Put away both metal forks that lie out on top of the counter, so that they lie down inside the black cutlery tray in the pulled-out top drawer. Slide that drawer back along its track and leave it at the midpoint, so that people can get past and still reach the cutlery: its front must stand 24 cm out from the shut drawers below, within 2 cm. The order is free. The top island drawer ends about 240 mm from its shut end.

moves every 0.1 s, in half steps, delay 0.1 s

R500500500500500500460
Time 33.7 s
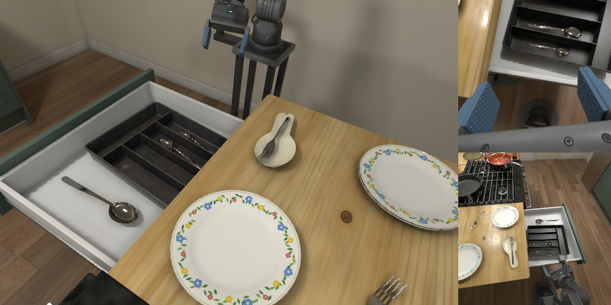C546 R502597440483576437402496521094

R510502488496500499460
R523502471490500499460
R534504456488500499500
R541504445485500500460
R546506443484502499460
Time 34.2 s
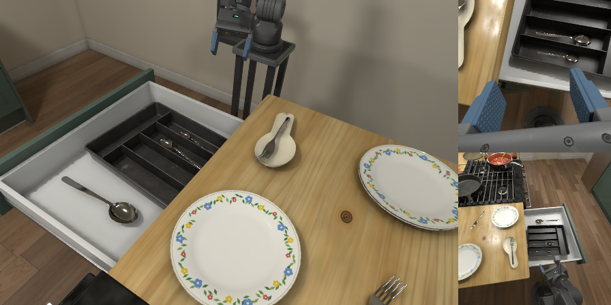C546 R507598434484572432402499522073

R536506454485504500460
R526502468492504500463
R522498473496504501500
R522500475496504501500
R519500477498504501500
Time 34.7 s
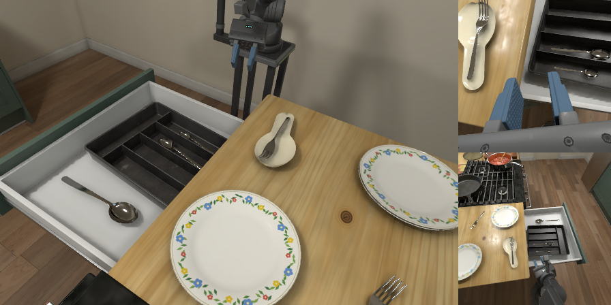C546 R515599423481565426403501525028

R517500476498504501500
R519500477496504501500
R530504463493506502500
R547508439491512504500
R561510420491516504500
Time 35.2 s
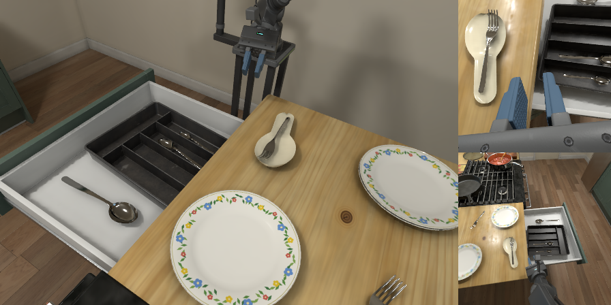C546 R520599416477562425404500529023

R565510415491516504500
R564516419491512504500
R560526422491510502500
R550534437493508502500
R533540460498506501500
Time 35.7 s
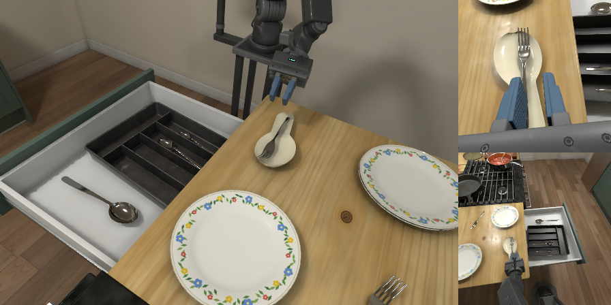C546 R538605393465554423409500542023

R516534480
R504518493
hold
R500500500500500500500
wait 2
R501512498493502494496
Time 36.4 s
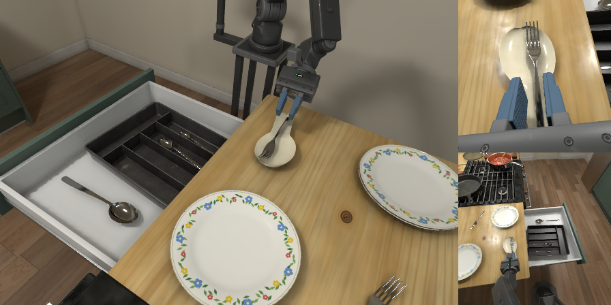C546 R541610389463553424410500544023

R499524498487504488500
R499528498487504488500
R499524498492502491500
R500524500
R500520500
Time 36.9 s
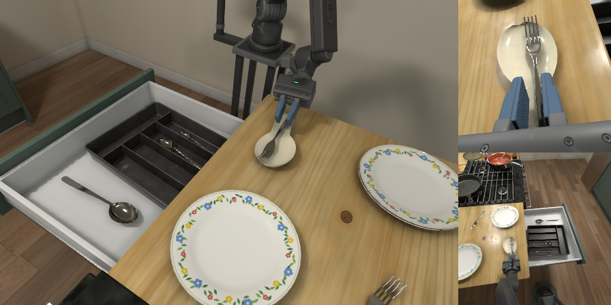C546 R541615389465550421411510545019

R500512500498500499500
hold
R500502500500500500500
R500502500502500501491
R500500500502500501491
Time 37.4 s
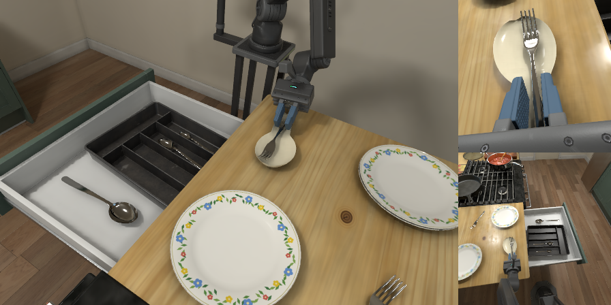C546 R541618389466549420412512545019

R500500500500500500491
hold
hold
hold
hold
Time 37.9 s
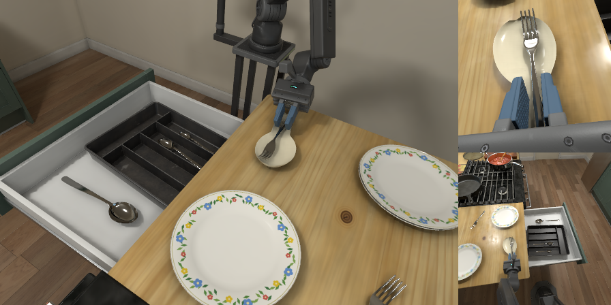C546 R541618389465549420412511545019

R500500500500500500489
hold
hold
hold
hold
R499478496501498502500
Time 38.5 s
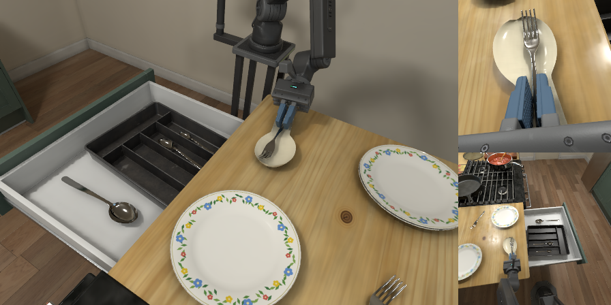C546 R541618389465549420412511545009

R499456489502496507500
R502442478503492518500
R508442465504486528500
R511454455504482535500
R514468452504482535500
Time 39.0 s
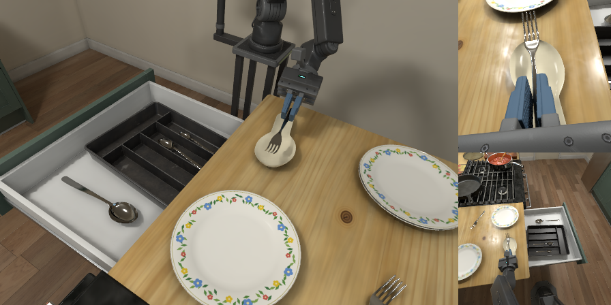C546 R542606383464547419408496538009

R517480451504484535500
R517488451504484535500
R516490453504482535500
R515490456505482533500
R514492458505482533500
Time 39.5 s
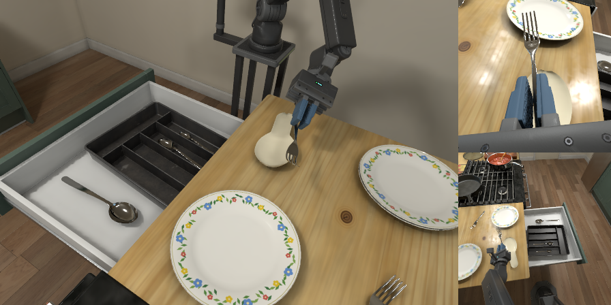C546 R546602370464539415409465523009

R514494458504482535500
R514494458504482535500
R514494458505484533500
R514494458505484533500
R516494461504482535500
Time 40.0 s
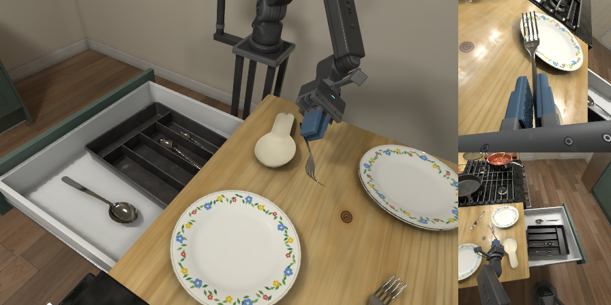C546 R550600359466532412422437507009

R516494461504482535500
R516494461505482533500
R516496459505482533500
R514498458505484533500
R514498458504484535500
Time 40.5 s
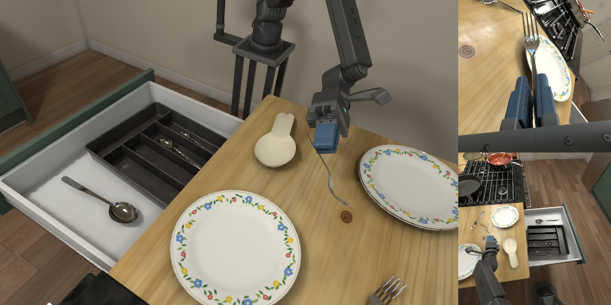C546 R554599348472527408446416492009

R516498459504482535500
R517500457505482533500
R517500455505482533500
R519502456505484533500
R520504454504484535500
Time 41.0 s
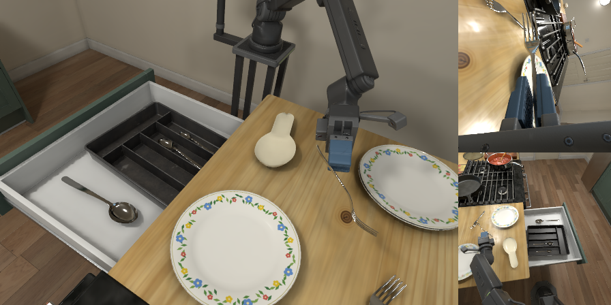C546 R558599336479523405477404482009

R521504450504482535500
R522506446505482533500
R523512444506484531500
R519520443504486528500
R513526450503490520500
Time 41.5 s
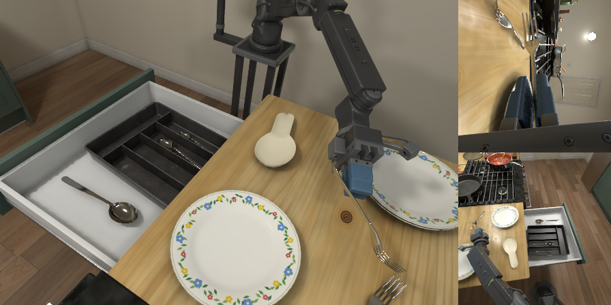C546 R564601322486523404509403476009

R507528460501494511500
R504518478
hold
hold
hold
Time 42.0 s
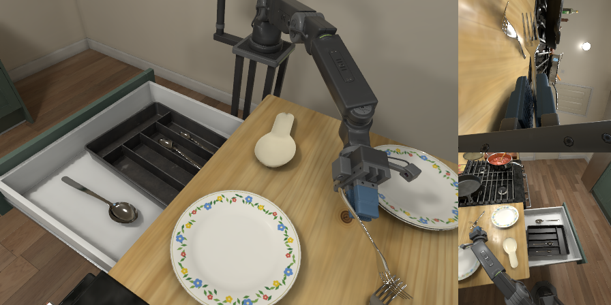C546 R565606315488523403517405475009

R501508496502498499500
R500514494503496497500
R497520495501496496500
R501522498
R500522500
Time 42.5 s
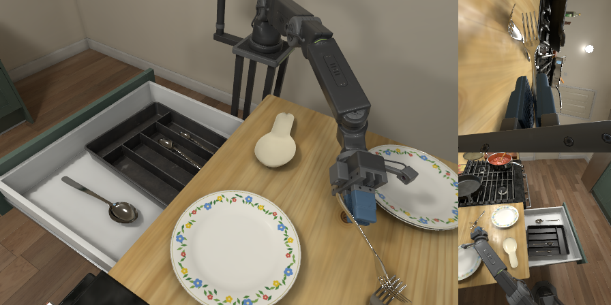C546 R565609315490524403516405474009

R502516501
R500510500
R500506500
R499504502
R500502506
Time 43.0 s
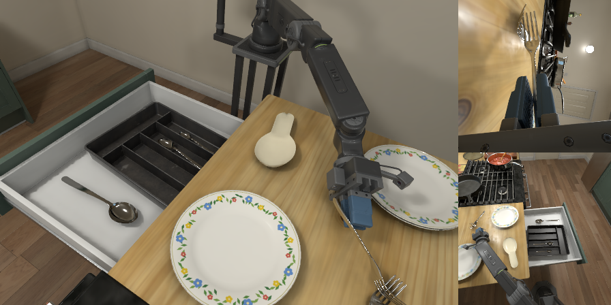C546 R565612315491524403516405475009

R501502511
R501500517501498498500
R500500523501496498500
R498500529501496498500
R496502534501494498500
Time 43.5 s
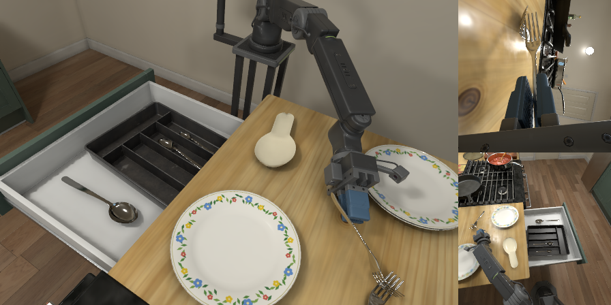C546 R565613319493524403515404475009

R495502538499492496500
R492500541500492494500
R489500545500490494500
R486498546502486494500
R484498547504484493500
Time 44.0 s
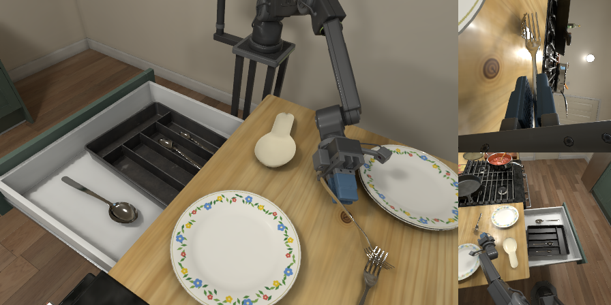C546 R563613330502524403514404476009

R480498546504486493500
R478498546506486493500
R479498544508484494500
R479498544507484496500
R481498544507484496500
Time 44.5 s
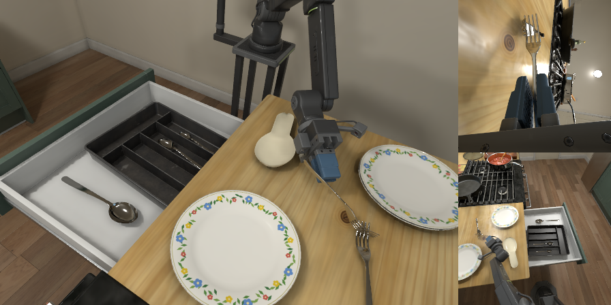C546 R558612342517529406512404473009

R482496547507486496500
R484496547507488498500
R486496546506488502500
R488498549504490501500
R489500551
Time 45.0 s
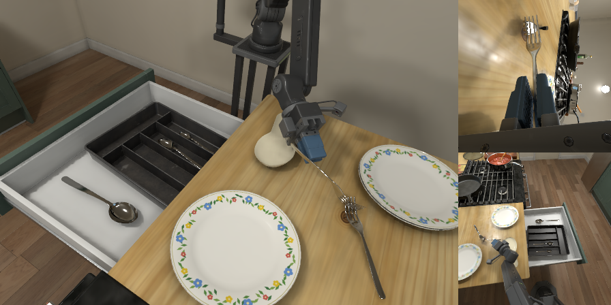C546 R554611355529534411514406469009

R494500550500498500500
R495500544
R495500538
R497500532
R498500522
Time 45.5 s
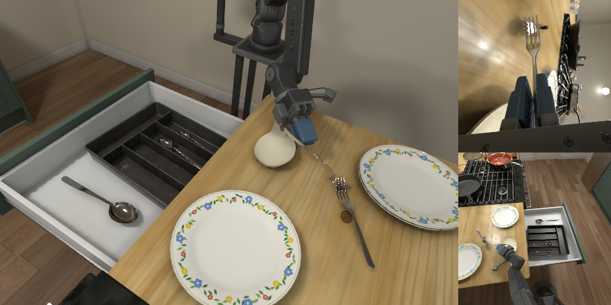C546 R552611367530534411514406469009

R498500514
hold
hold
hold
R500480500
R495460503500502500500
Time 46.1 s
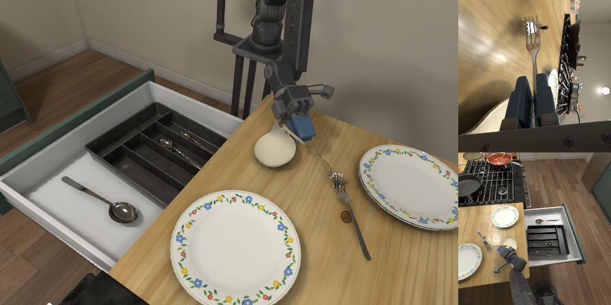C546 R552611369530534411514406469009

R477446508499514496500
R456448514498526491500
R442464520501532488500
R433486524506532487500
R430498525508534488500
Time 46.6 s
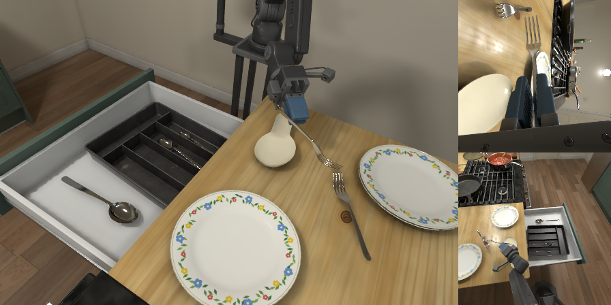C546 R544600372518533407504406467009

R430502525508534486500
R434504525509534484500
R437504523509532484500
R441502522508532481500
R444504521508530481500
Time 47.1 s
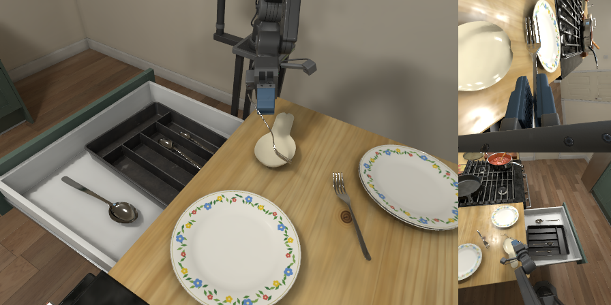C546 R525600379495540408480410462009

R444506521506530481500
R443506523504530478500
R446506522505530476500
R448506522505528476500
R452506521503528476500
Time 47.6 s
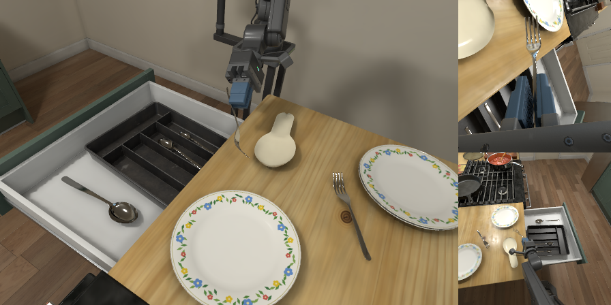C546 R510602385478547415453418467009

R455506520501528475500
R453506519501528475500
R450508521501526475500
R448510520499526475500
R445512524499528475500
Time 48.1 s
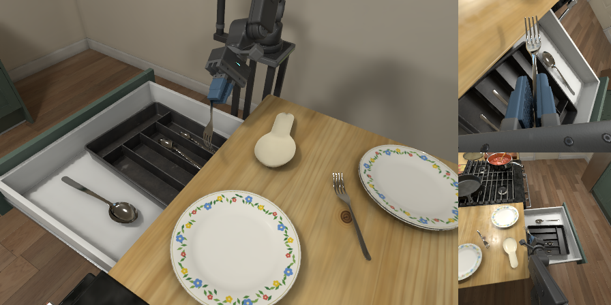C546 R497603391469555422428433481009

R441512524499528477500
R436514525499528477500
R433518528497528476500
R431518530497528476500
R428522531499530477500
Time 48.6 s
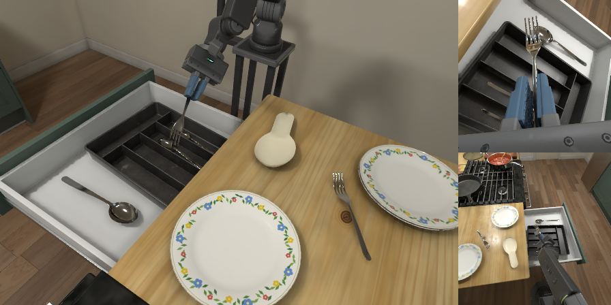C546 R481607397464562430413451502009

R428524531498530479500
R430528532496528478500
R431530530497528476500
R431530530497528476500
R428532531497528476500
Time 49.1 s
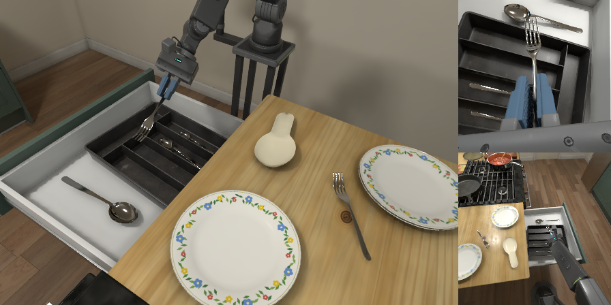C546 R462614405461568438408472527009

R424534532499528477500
R423538534499528477500
R428544533499528475500
R435552529499524477500
R455554520501516484500
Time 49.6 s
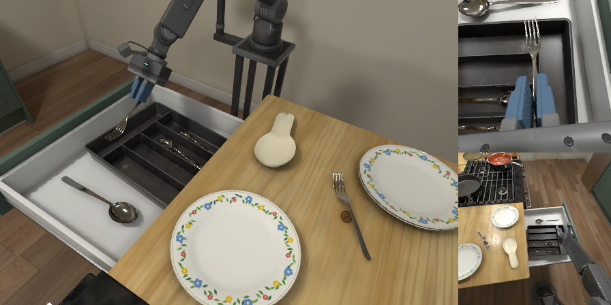C546 R443624414462576447414493551009

R474548511500508492500
R490528505
hold
hold
hold
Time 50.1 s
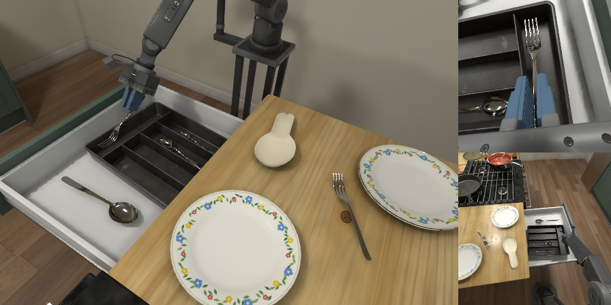C546 R436633417465579450418500558009

hold
R500520500
R500544500
R500566500
R500572500500502500500
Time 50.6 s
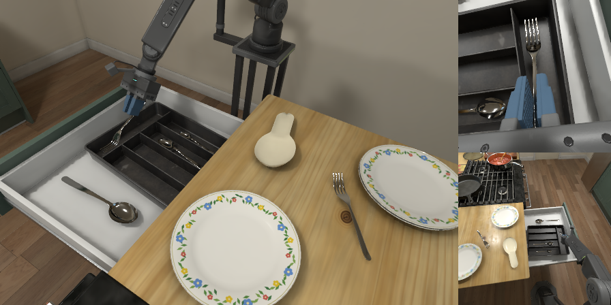C546 R436639416465579450418500557009

R499564502
R500550500
R500538500
R502532501
R499530502
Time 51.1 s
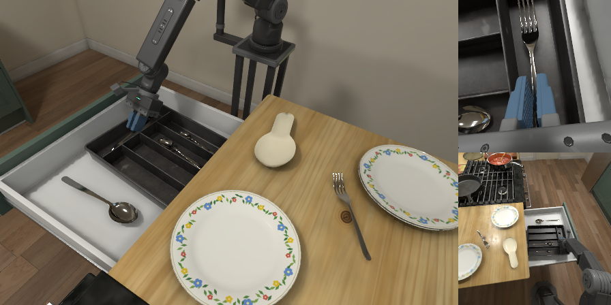C546 R436654417464579450419500558009

R500528500500500500510
R500518500500500500506
hold
hold
hold
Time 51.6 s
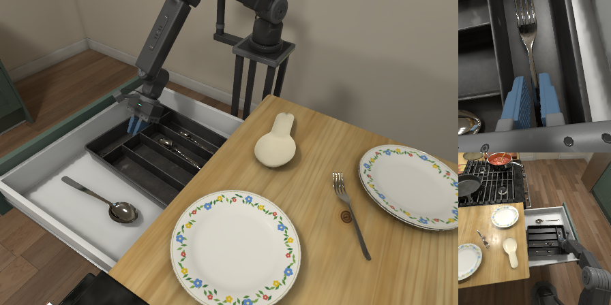C546 R436659417464579450419500558019

hold
hold
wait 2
R500478500
R500452500500500500517
R503426497497500503500
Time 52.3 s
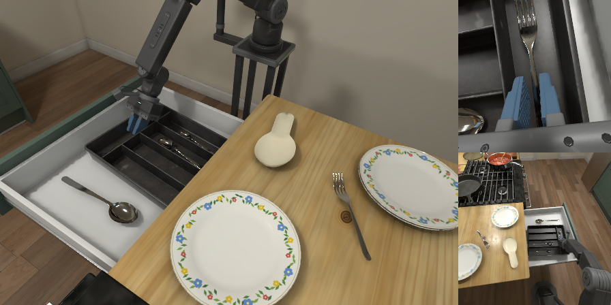C546 R436657417464579450419500558015

R509410492494500505500
R526406483492498506500
R545412467490496507500
R564430454490492507500
R578446448492490506500
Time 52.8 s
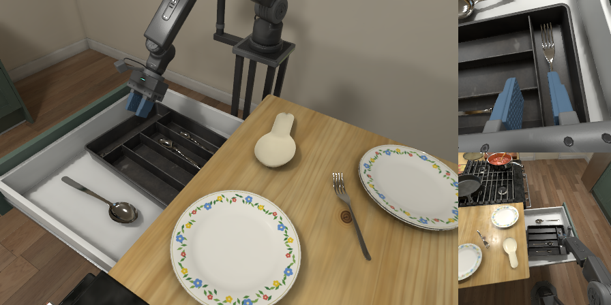C546 R443633412461573444418499557032

R583458443493488504500
R586462440493488502500
R586464440493490502500
R588464440493490502500
R588466440493490502500
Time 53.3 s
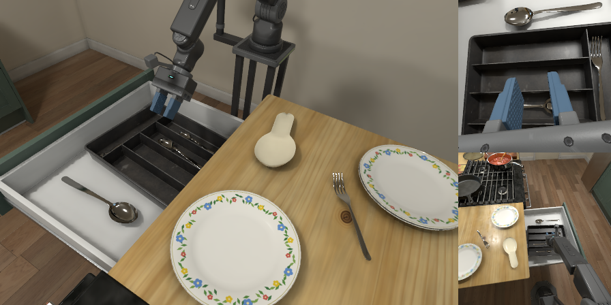C546 R466621396464568436412500548032

R588468440494490505500
R586468440494490505500
R588468440495490503500
R588470440496490501500
R589472439498488501500
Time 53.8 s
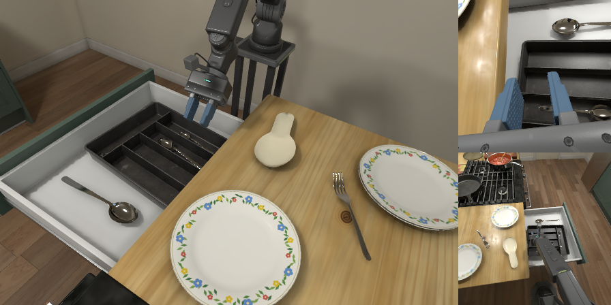C546 R490613380468563429408499540032

R589476439499488502500
R591478439499488502500
R591480439500490500500
R591482439500490500500
R591488439500488500500
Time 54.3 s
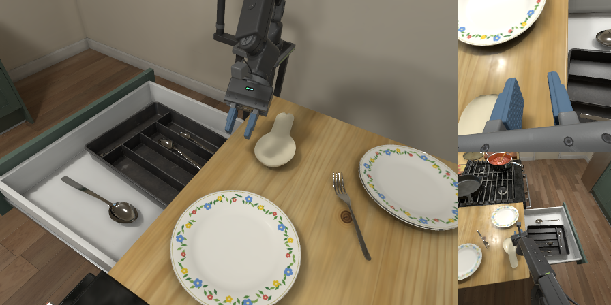C546 R511607366474562426405498532032

R593492440502488501500
R593494440502490501500
R593496440500490500500
R593500440500488500500
R593502440500488500500
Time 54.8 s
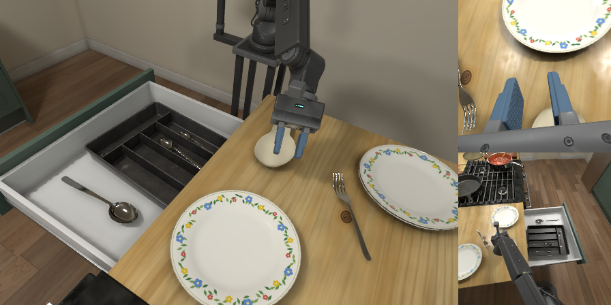C546 R539605348481563425402497522032

R593502440501488498500
R593502440499488498500
R590508441497486497500
R583516445495488496500
R559528461495490496500
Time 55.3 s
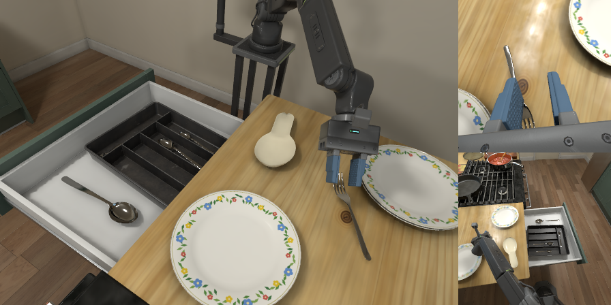C546 R563606332491563423401499511032

R536534477
R514524489
hold
hold
hold
hold
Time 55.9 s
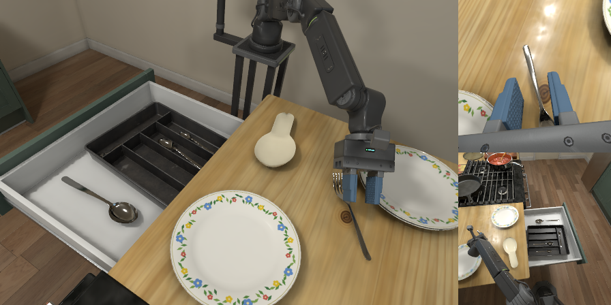C546 R570612327494562421400500507032

R500514500
R501528498
R501534498
R500528500
R502524501
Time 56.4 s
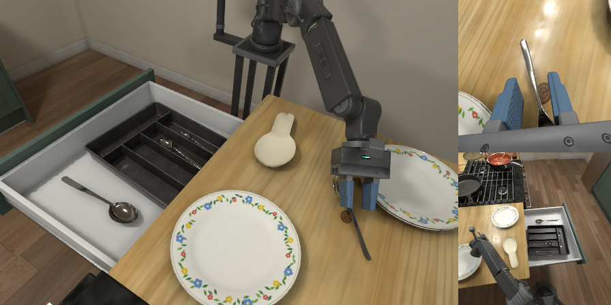C546 R570617327494562421400500507032

R502522501
R502514501
R500504500
hold
R500498500500500500468
hold
R500500500
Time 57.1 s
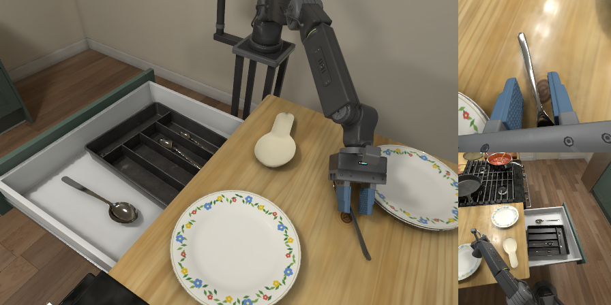C546 R570621327494562421400500507032

hold
hold
hold
hold
hold
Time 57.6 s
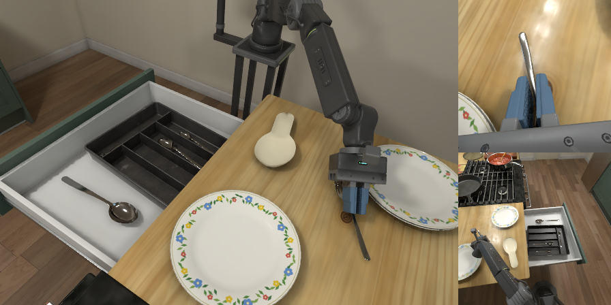C546 R570621327494562421400500507007

hold
hold
R498478501
R493454504498502499500
R477430514496504501500
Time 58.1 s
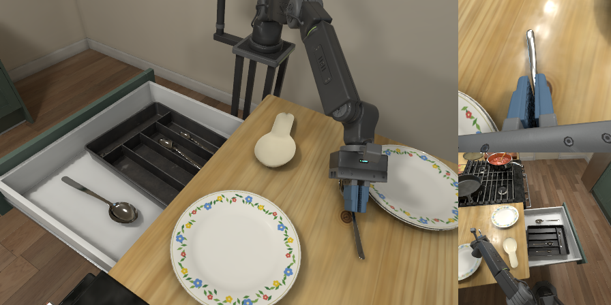C546 R570618327494561421400500508006

R458428529494506500500
R433442545498510499500
R414468558504514501500
R408488565506514502500
R406498566506514502500
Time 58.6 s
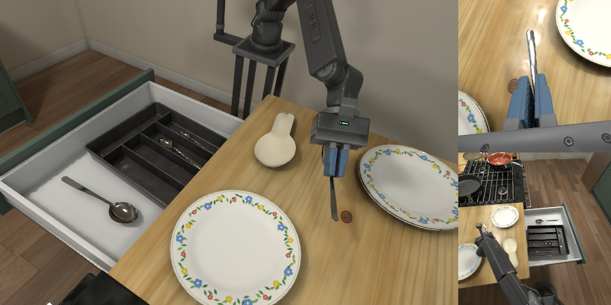C546 R554604338487560421401500516006

R404504566506514502500
R404506566504514501500
R404508566502514501500
R406508566502514501500
R406508566501514498500
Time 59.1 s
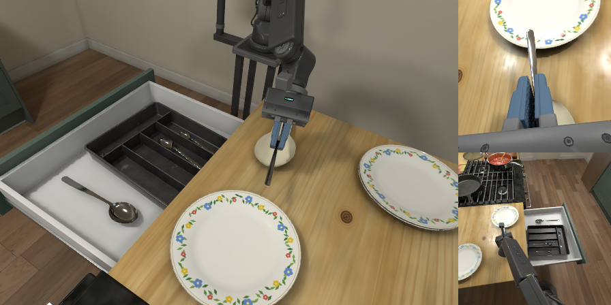C546 R529605356477562425404499528006

R406510566501514498500
R406514566501512498500
R406514566501512498500
R406516564502512499500
R408518565502512499500
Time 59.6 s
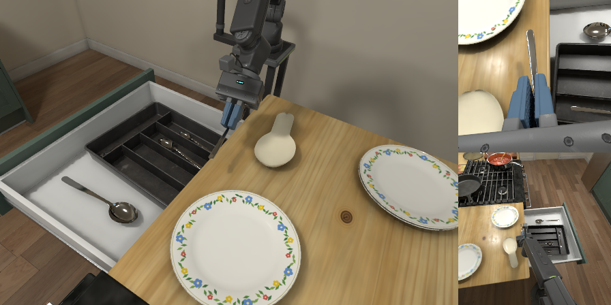C546 R504608374470563428408501539006

R408522565502512499500
R408524565503512497500
R408528565503512497500
R410530565505512497500
R412534566507510496500
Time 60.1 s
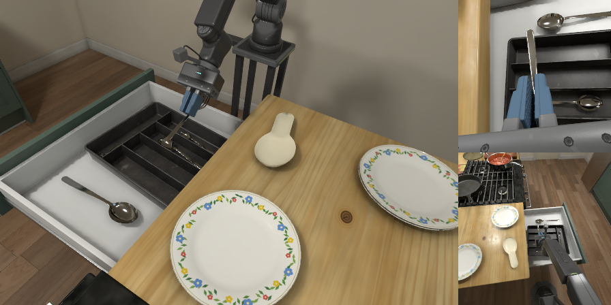C546 R479614391465566433412502548006

R412536564507510496500
R412538564508510494500
R412538564510510493500
R411538563512510493500
R411538561512512495500
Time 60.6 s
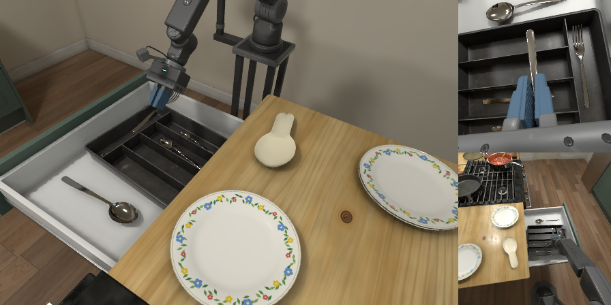C546 R455624408463572441417503555006

R418546559512512495500
R428554554512510495500
R449556537509506496500
R473550521
R490532507502502501500
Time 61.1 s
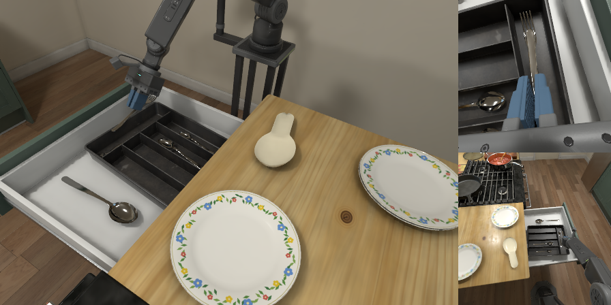C546 R437637421462579451422501562006

R498510501502500501500
hold
hold
R500516500
R500536500
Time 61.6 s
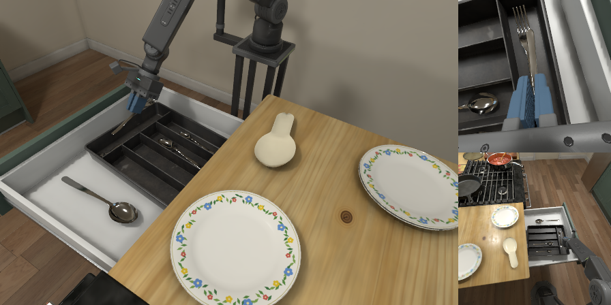C546 R437640422462579452422500562006

R498550499
R498554499
R500552500
R498544499
R500536500
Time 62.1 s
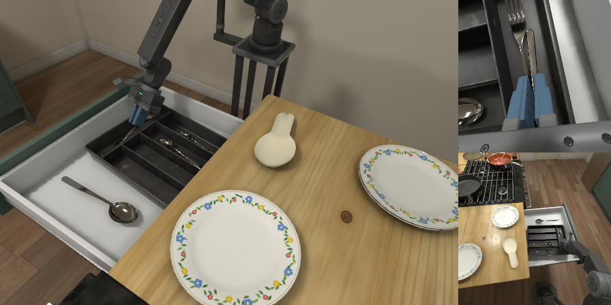C546 R436653422461579452422500562006

R501530502500498500510
R501518502500498500509
hold
hold
hold
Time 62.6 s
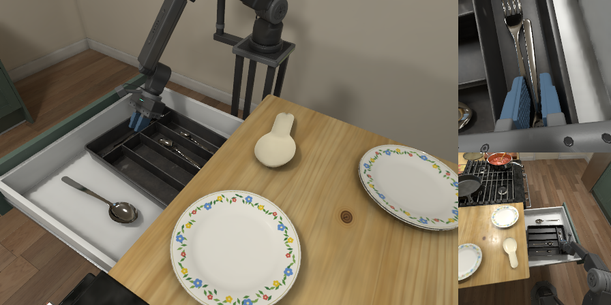C546 R436658422462579451421500562016

hold
hold
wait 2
R500478500
R500456500
R500440500
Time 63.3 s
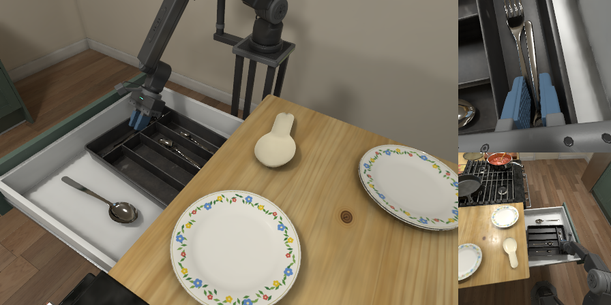C546 R436655422462579451421500561015

R496430499500498500500
R486416498498490499500
R471410500496484501500
R445422503495478503500
R420440502495472503500
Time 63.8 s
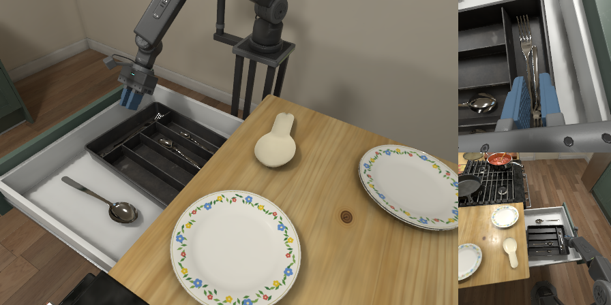C546 R432634422466577446416501554015

R406464502495468503500
R400482500493468502500
R400494500493470502500
R403496503493472502500
R418504503495476503500
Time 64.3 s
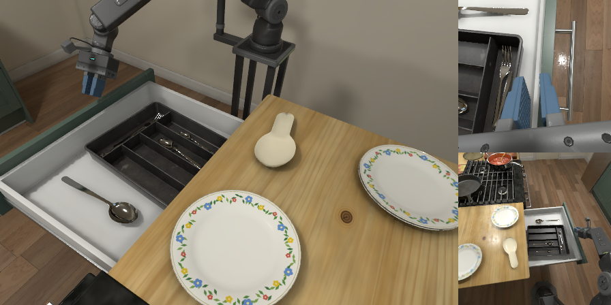C546 R407627422482574435404501528015

R433512501495480503500
R446522499495484503500
R465546498495486503500
R487566496497488503500
R505562491498492501500
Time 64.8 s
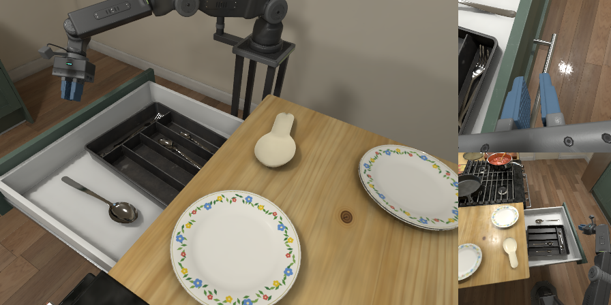C546 R393635422492571430401501512015

R512542489
R509520492
hold
hold
R508500494
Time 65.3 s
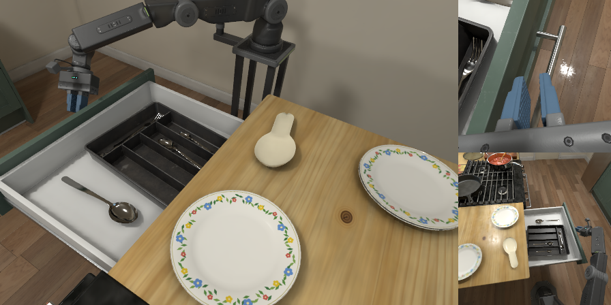C546 R394643421494571430400500509015

R518500489
R527500485
R535500481
R555500468
R568500460
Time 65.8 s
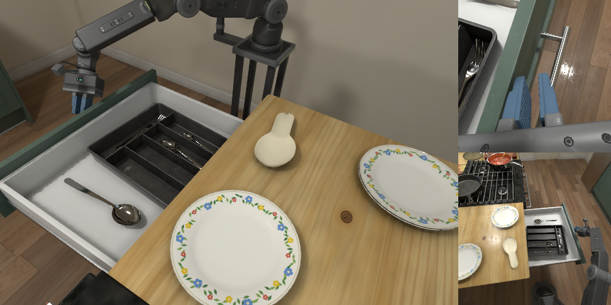C546 R400643418492571430401499510014

R579500452
R586500448
R591500445
R591500445
R589500445
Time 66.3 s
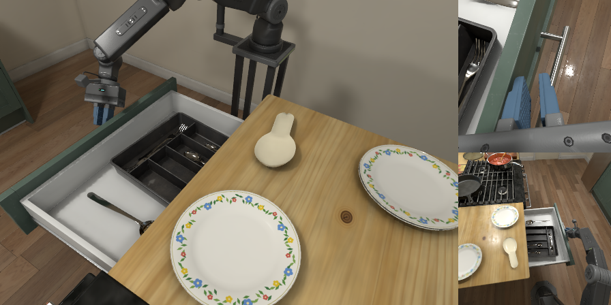C546 R420643406492571430401500510014

R589500447
R584500448
R579500452
R566500459
R551500467
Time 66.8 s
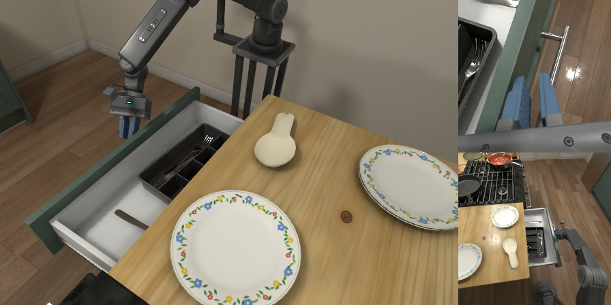C546 R440643394493571430400500510015

R536500475
R526500483
R515500490
hold
hold
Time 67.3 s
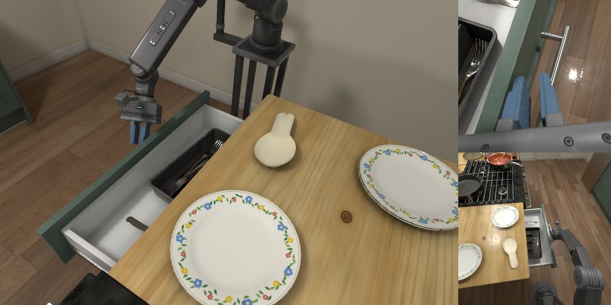C546 R447643390493571430400500510015

hold
R486492506
R470482518500500500531
R459458534498502501500
R460438543497504503500
R468422545497506503500
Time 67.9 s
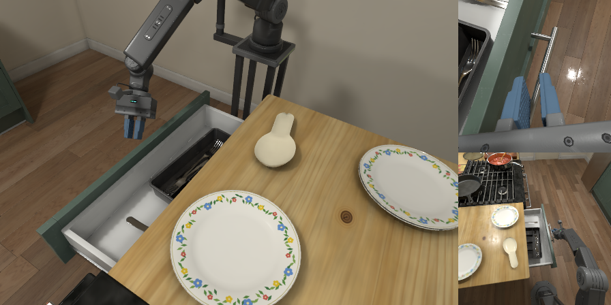C546 R442639394493570429401500510015

R479418542497508503500
R488430534
R493450525499502502500
R499474512
R499490504
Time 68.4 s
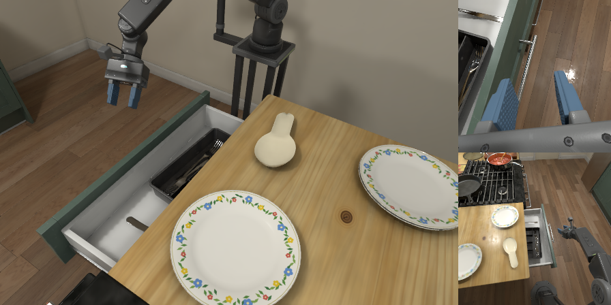C546 R437620404487569428401497515046

R500500500
hold
hold
hold
hold
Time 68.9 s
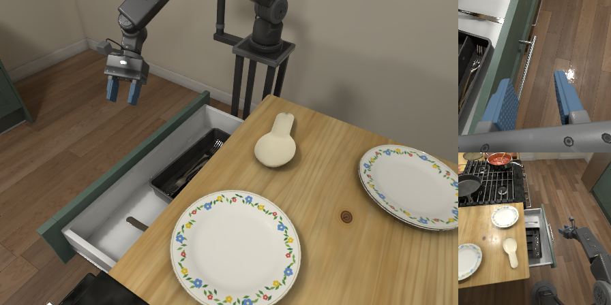C546 R437619404487569428401497515046

hold
hold
hold
hold
hold
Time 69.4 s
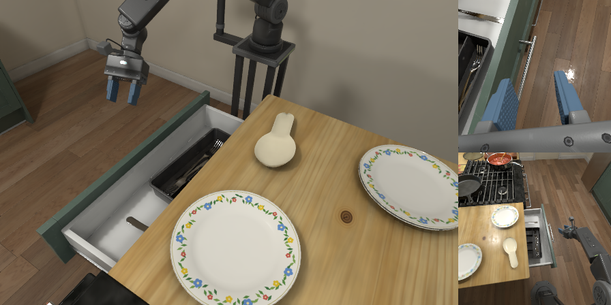C546 R437619404487569428401497515046

done
